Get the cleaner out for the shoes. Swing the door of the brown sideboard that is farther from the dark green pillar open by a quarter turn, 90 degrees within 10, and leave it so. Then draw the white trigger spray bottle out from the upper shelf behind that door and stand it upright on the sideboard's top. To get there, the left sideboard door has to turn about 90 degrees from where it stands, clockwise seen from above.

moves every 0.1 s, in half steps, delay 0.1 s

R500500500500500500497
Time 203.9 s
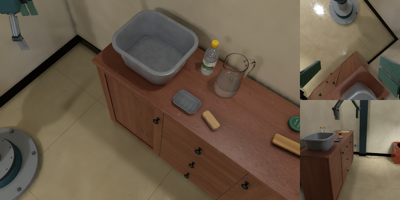C561 R388704433500600500490500599164e243580385

R510508496500498498500
R523520489500496496490
R539536480502492492500
R553548471501488488483
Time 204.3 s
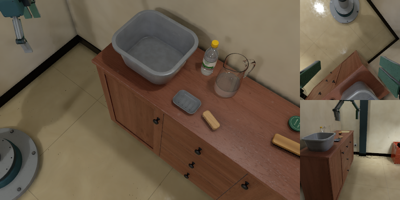C561 R392708432502600500487500599163e245580386

R562556465501486486500
R568562465503486484493
R570564460503486484500
R572564460503486484493
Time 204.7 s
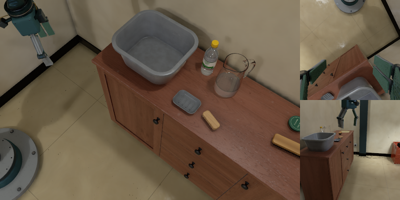C561 R406721424511599504477499597140e254580388

R572562460503486482500
R570562460503486482494
R572564462503486482500
R572564462503486482493
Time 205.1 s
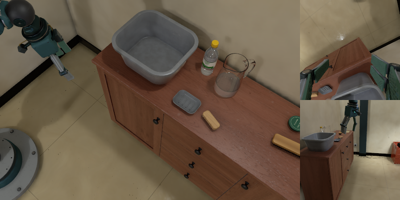C561 R422735416522597509466499594126e268582389

R570562460503486484500
R572564460505486484493
R572564460505486484500
R570562460505486486493
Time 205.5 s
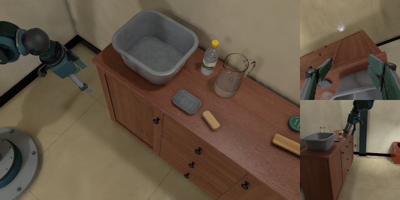C561 R438750407531594517455499589112e286586388

R572562462505486486500
R572564460505486486493
R570564460507486486500
R570564460507486488493
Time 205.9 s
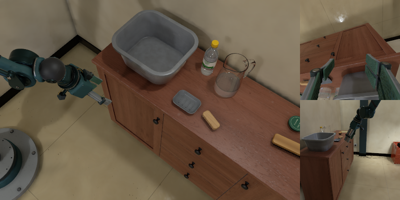C561 R452762400537589525446499584097e307593384

R570564462507486488500
R570562462507486488494
R570562460507486488500
R570564462509486490493
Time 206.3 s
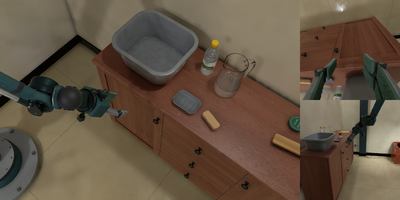C561 R470778390543583536435500576084e328605377

R570564462509486490500
R570564460509486490494
R566560465509486490500
R560556467509488490500
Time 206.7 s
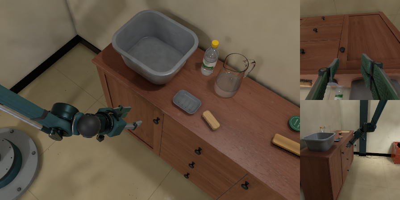C561 R483791383544577546428500569070e347622367

R549544474508492492500
R535532478506494496500
R519518489502496498500
R508506496500500498497
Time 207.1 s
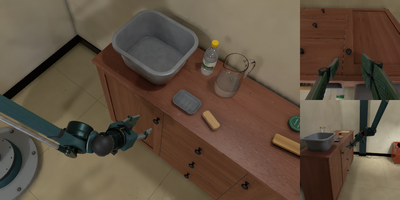C561 R495802377544571555422499563070e359636359

hold
hold
hold
hold
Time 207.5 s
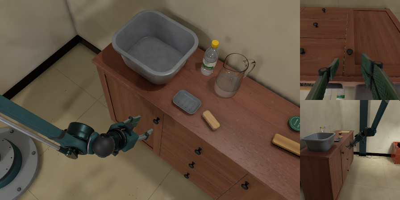C561 R496802376545571555423500563070e360637359

hold
hold
R506518508502500498500
R517538517506500496494
R527556529510500494500
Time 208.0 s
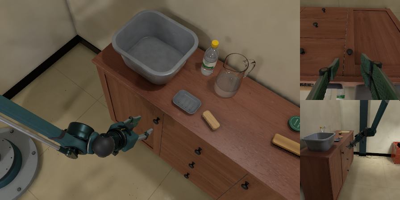C561 R496803377545570555423500563067e361639359

R530566535512500491500
R532570538511500489500
R532564538510500492497
R530552535506500496500
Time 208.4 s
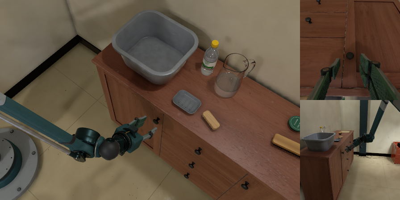C561 R502817384550562561423500563061e371653359

R526542531502500498500
R521532527
R519524523500500500500
R511512513
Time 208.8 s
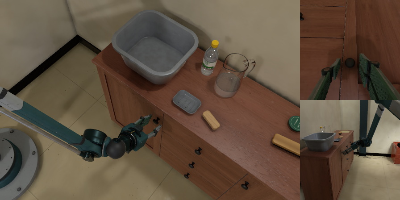C561 R508827391551559562423500563058e377664361

hold
hold
R500500498500500500460
R500500500500500500460
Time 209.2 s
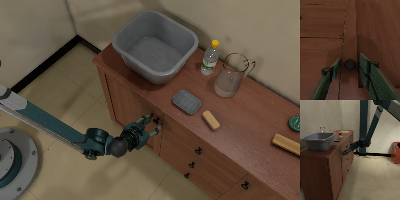C561 R510829393551559563423500563058e378666362

R500500500500500500460
hold
R500500500500500500460
R500500500500500500462
hold
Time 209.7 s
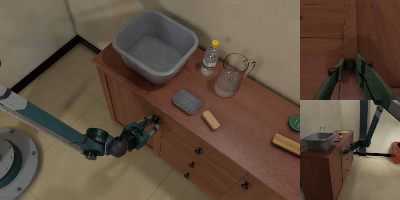C561 R510829393551559562423500563034e378666362

hold
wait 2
R487500487498504502500
R471500473496510504500
R456498460494516506500
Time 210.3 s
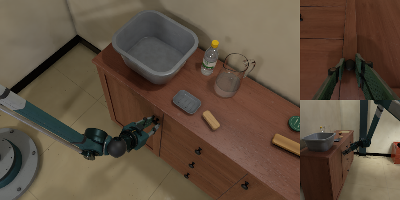C561 R508829392552560561424500565033e378665362

R441498451492518508500
R429498443491522510500
R423498444491522510500
R419498448491522512500
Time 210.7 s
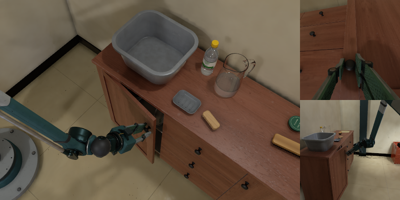C561 R497829382558565550435500576033e372655361

R418498452491522514500
R416498456491522514500
R416500462493522514500
R422500468493520514500
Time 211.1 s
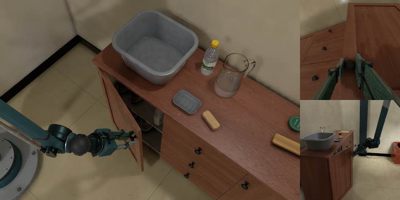C561 R477828370561572533452500588034e365645360

R435500477493518514500
R451500484495514512500
R463500490497510510500
R482502495
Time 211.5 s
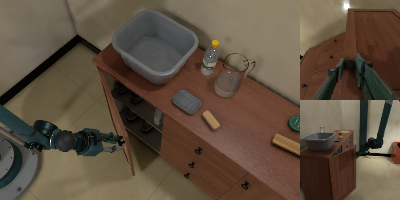C561 R465828366560577524462500593034e360638360

R496502500
R500502502498500504500
hold
R500500500500500500500
hold
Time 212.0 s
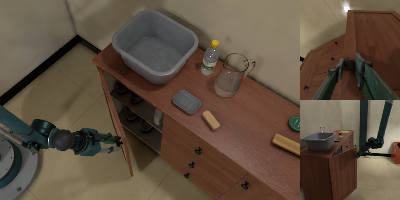C561 R462828365558578522465500594033e359636361

hold
hold
hold
R500500500500500500524
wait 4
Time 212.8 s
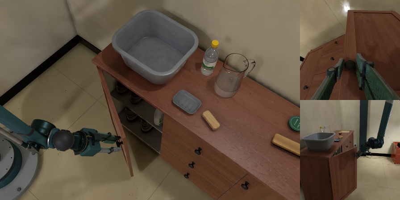C561 R462828365559578522464500593039e359636361

hold
R498494500500500502505
R490478497498500506500
R480456495496500508509
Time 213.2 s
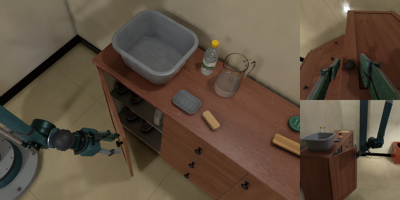C561 R462827365558578523464500593063e359636361

R472432495495500510500
R474414495493500514510
R484402503493502516500
R499398514493502518510
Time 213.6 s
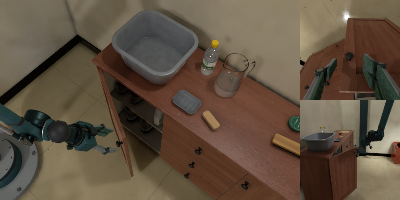C561 R456810364549585519464500593082e346621364

R509398522493502518500
R525408529493500518503
R550432544493500516500
R573462556493502514500
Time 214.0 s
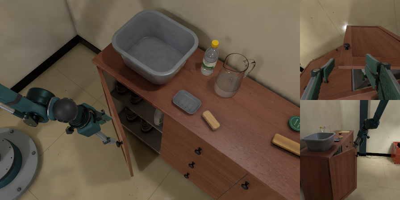C561 R458791368536592514465499594095e331608373

R585488564495502512500
R587512562495500510500
R575544552496500508500
R554570539496500506500
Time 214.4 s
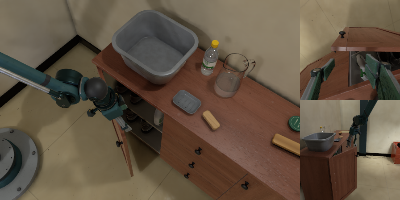C561 R475786381524597509465500594095e339613380

R523580517498500504500
R492572500500500502500
R467546488
R451520484
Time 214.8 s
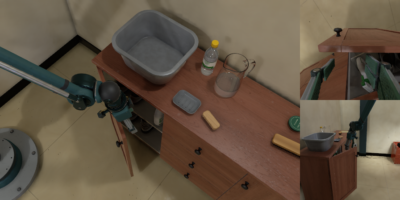C561 R480804385519598507465500594096e352625383

R439504479
R429502478
R419500476
R413500480
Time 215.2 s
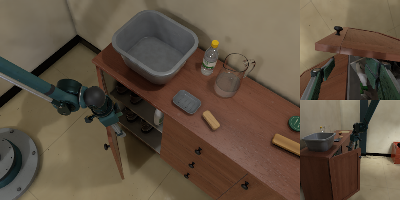C561 R466805380521598508465500594096e347620381

R407500487
R407500491
R406500495
R406500501
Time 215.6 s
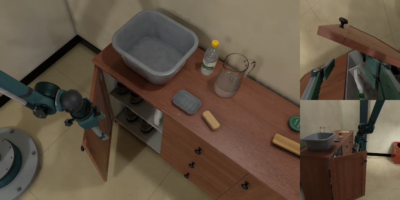C561 R445805377521597508465500594096e338613379

R408500507
R411500512
R415500516
R421500518500502504500
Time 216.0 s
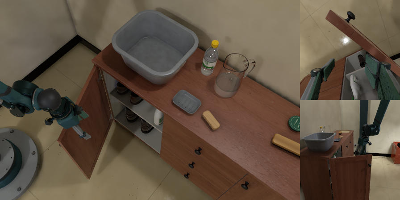C561 R425805379521597507466500594096e330607379

R431500521
R439500523
R445500523
R451500520
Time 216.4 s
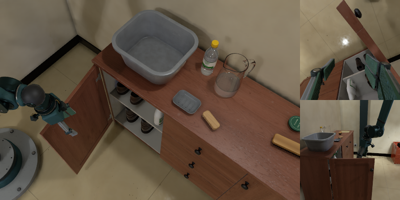C561 R410805384521597507467500594096e324602382

R461500518
R467500518
R473500515
R481500511
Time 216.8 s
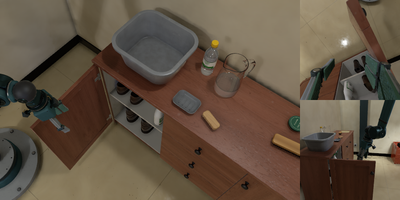C561 R401805388521598507467500594095e320600384

hold
R498500502
R500500500500500502500
hold
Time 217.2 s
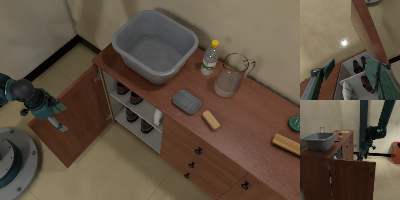C561 R399805389520598507466500594096e320600385

R508502500
R524506503502498496500
R546512504502496494500
R570518505503494490500
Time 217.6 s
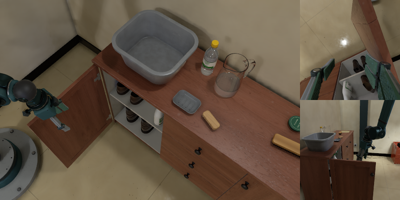C561 R403806389521597508465500594096e321601385

R586524508505492488500
R595526509507490486500
R601528511507490484500
R603530513507490482500
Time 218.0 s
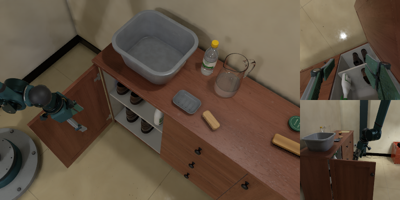C561 R419811391528595512460500592095e332608383

R601530515509490482497
R599532513509490482500
R601534513509490480500
R601536515511490479500
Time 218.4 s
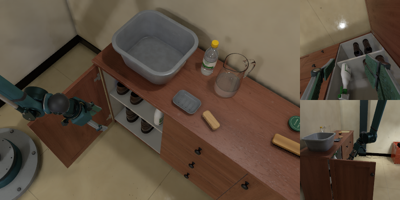C561 R445819394538590521452500588092e346619381

R599536515511488479500
R597538517511488479500
R595540519513488479500
R595544521515488479500
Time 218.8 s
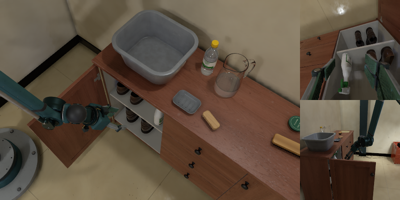C561 R467827398547582532444500583093e359633379

R593546521515486479497
R589548522517486477500
R585552522519486477496
R581556524521484477500
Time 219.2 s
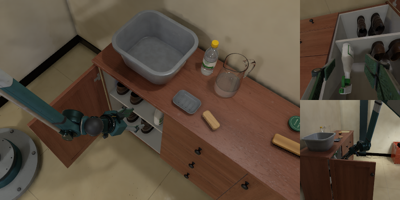C561 R485836402554572544437500578093e373653375

R573558526521482477500
R561556523521484477500
R547550518519486479500
R529538513515488485500
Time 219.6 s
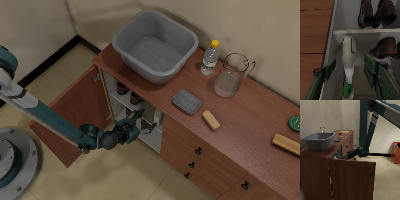C561 R502850408558553562427500568089e384678370

R516526509511492489500
R506512506
hold
hold
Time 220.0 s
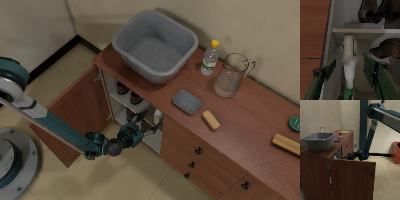C561 R505855410558545568424500565089e388692368

hold
R513506513500498500493
R525514527500498500486
R532520536500498500500
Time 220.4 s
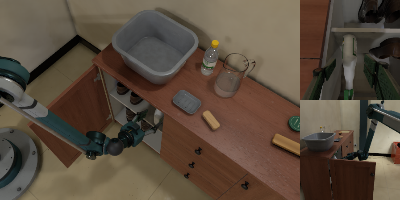C561 R507856412557546568423500564088e389693368

R534520538500498500485
R532520536
R528518533
R526518531
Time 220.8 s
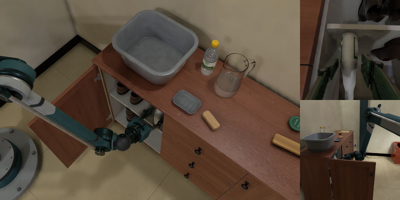C561 R514860420556546569422500563072e391700373

R523518529500500500500
R521518527
R519516523
R511508513
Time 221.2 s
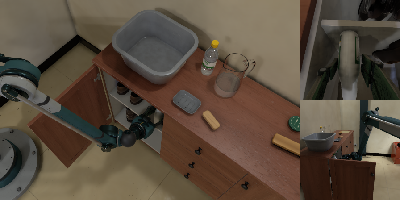C561 R520864426555546570422500562072e392706377

hold
hold
R500500498500500500460
R500500500500500500460
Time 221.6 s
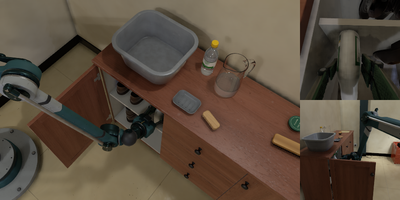C561 R520865427555546570422500562072e392708379

R500500500500500500460
hold
R500500500500500500460
R500500500500500500490
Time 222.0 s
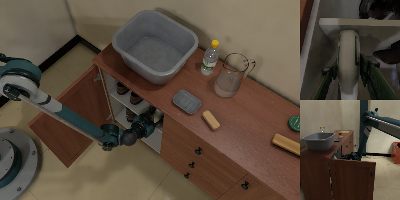C561 R520865427555546570422500562059e392708379

R500500500500500500490
R500500500500500500490
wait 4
R486486497
R471474489
R458472470500498498500
R448478453
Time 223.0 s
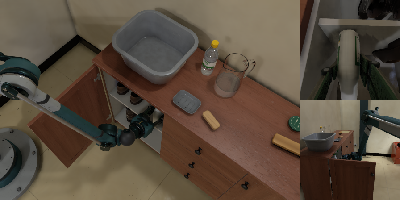C561 R518863427556546569422500563059e392704378

R437482437502496500500
R432486427502496502500
R430490423
R430490423500496502500
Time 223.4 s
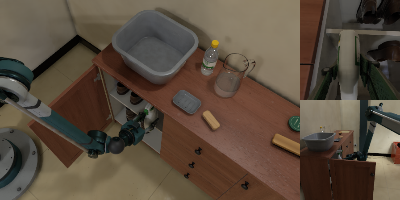C561 R504859413555545570421501562059e389697369

R434490429
R443490437500496502500
R457492450
R470494465500496502500
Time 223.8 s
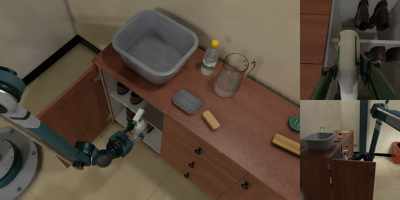C561 R491858399555545571421500561059e386692357

R483496485
hold
R500496500
hold
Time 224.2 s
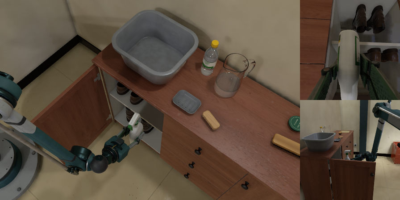C561 R486857393553546572420500559059e385691353

R502492496
R509478490500502498500
R521462481500504498500
R532442468500506500500
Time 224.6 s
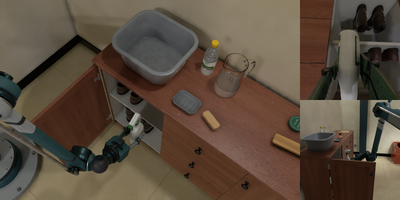C561 R487856392553546571420500560059e385689353

R544428460502506500500
R548418456502508498500
R552414455502510496500
R550412455502510496500
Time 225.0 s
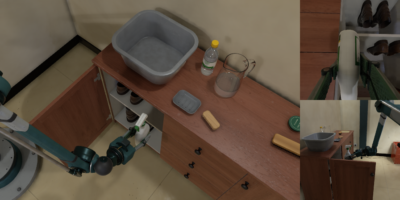C561 R496841384555547569422499563059e381679351

R552412455502510498500
R552412453502510496500
R552412453502510496500
R552412453502510496500
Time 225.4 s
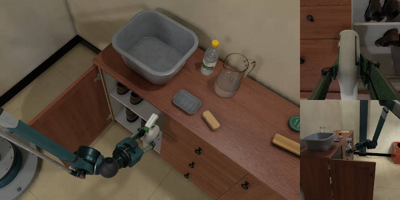C561 R507822374559547566426499567059e375667349

R552412455502510496500
R552412455502510496500
R552412453502510496500
R554412453502512496500
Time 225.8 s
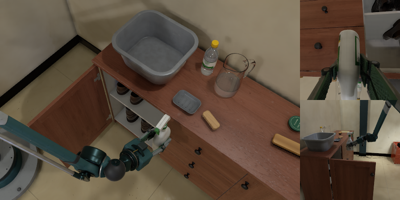C561 R519803364562547562430499571059e370657348

R554412453502512496500
R552414453502510496500
R552412453502510496500
R558414459502510494500
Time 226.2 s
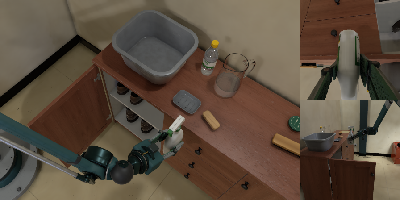C561 R530787355566547558434499575059e366651347

R564418463502512494500
R575424468502514496500
R583430478502514496500
R592444491502516494500
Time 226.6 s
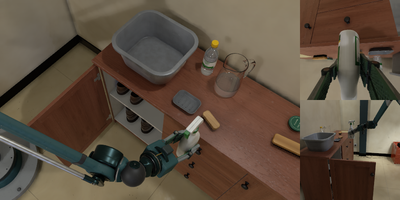C561 R545767345570547554440499580059e365649347

R598456503502516494500
R605472517502516494500
R605484525500518494500
R604496535500518494500
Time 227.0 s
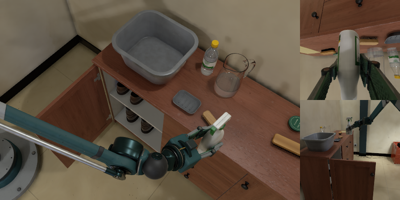C561 R567758345574547547447499585059e371657350

R600502539500516494500
R598508541502516494500
R592512539502514496500
R568530531500512496500
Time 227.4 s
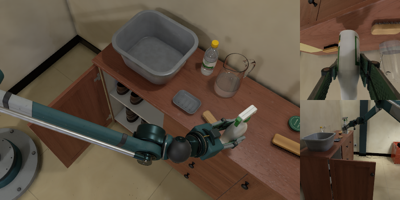C561 R590759353579547539456499590059e380674356

R541546518500508494500
R518548509
R504544504
R498532502
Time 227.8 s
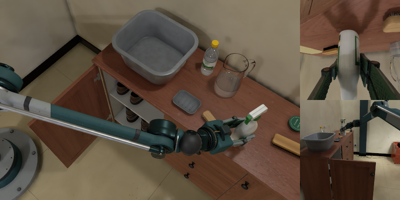C561 R601768357582545535461500592059e386689359

R498522500
R498508500
hold
hold
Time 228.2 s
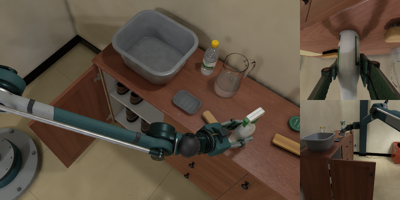C561 R601773358582545535461500592059e387692359

R500502500500500498533
hold
hold
hold
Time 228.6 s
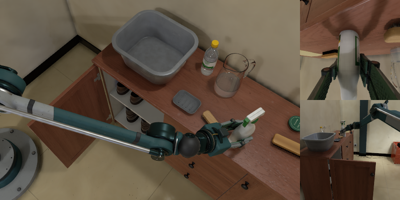C561 R600773358582545535461500592059e387693359

hold
hold
hold
hold
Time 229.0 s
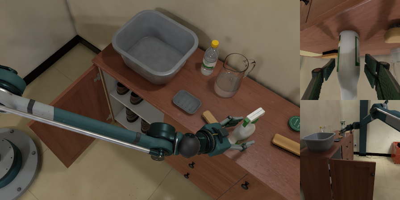C561 R601773358582545535461500592092e387693359

R498498500
R484494493
R463490486
R443482477
R430480471500500502500
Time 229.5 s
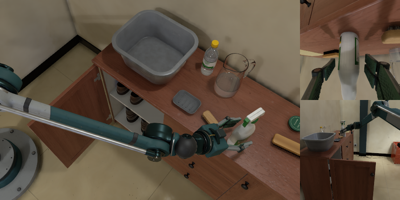C561 R598773356583545534461500592092e385686359

R418474464
R414474462
R418476464
R430480469
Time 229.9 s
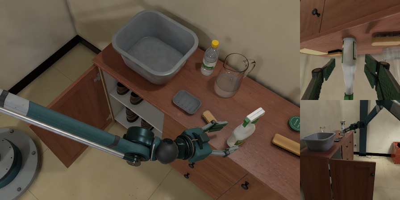C561 R581768350583544534462501593092e376665356

R447484477
R463490484
R484496493
hold
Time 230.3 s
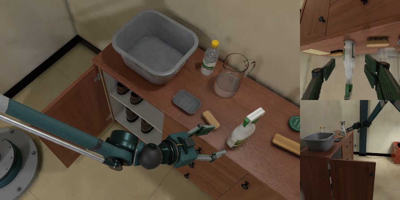C561 R566764344583544534462501592092e370654353

R500500500
hold
hold
hold
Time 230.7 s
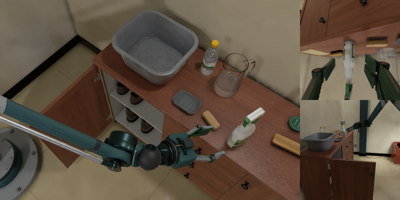C561 R566763343582545534461500592092e369653353

hold
hold
hold
hold
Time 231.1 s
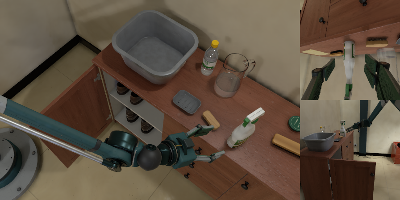C561 R566763343582545534461500592092e369653353

hold
hold
hold
hold
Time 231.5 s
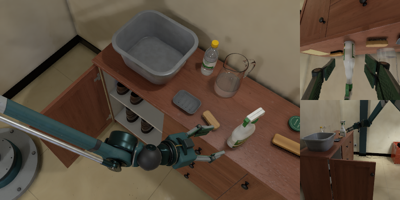C561 R566763343582545534461500592092e369653353

done
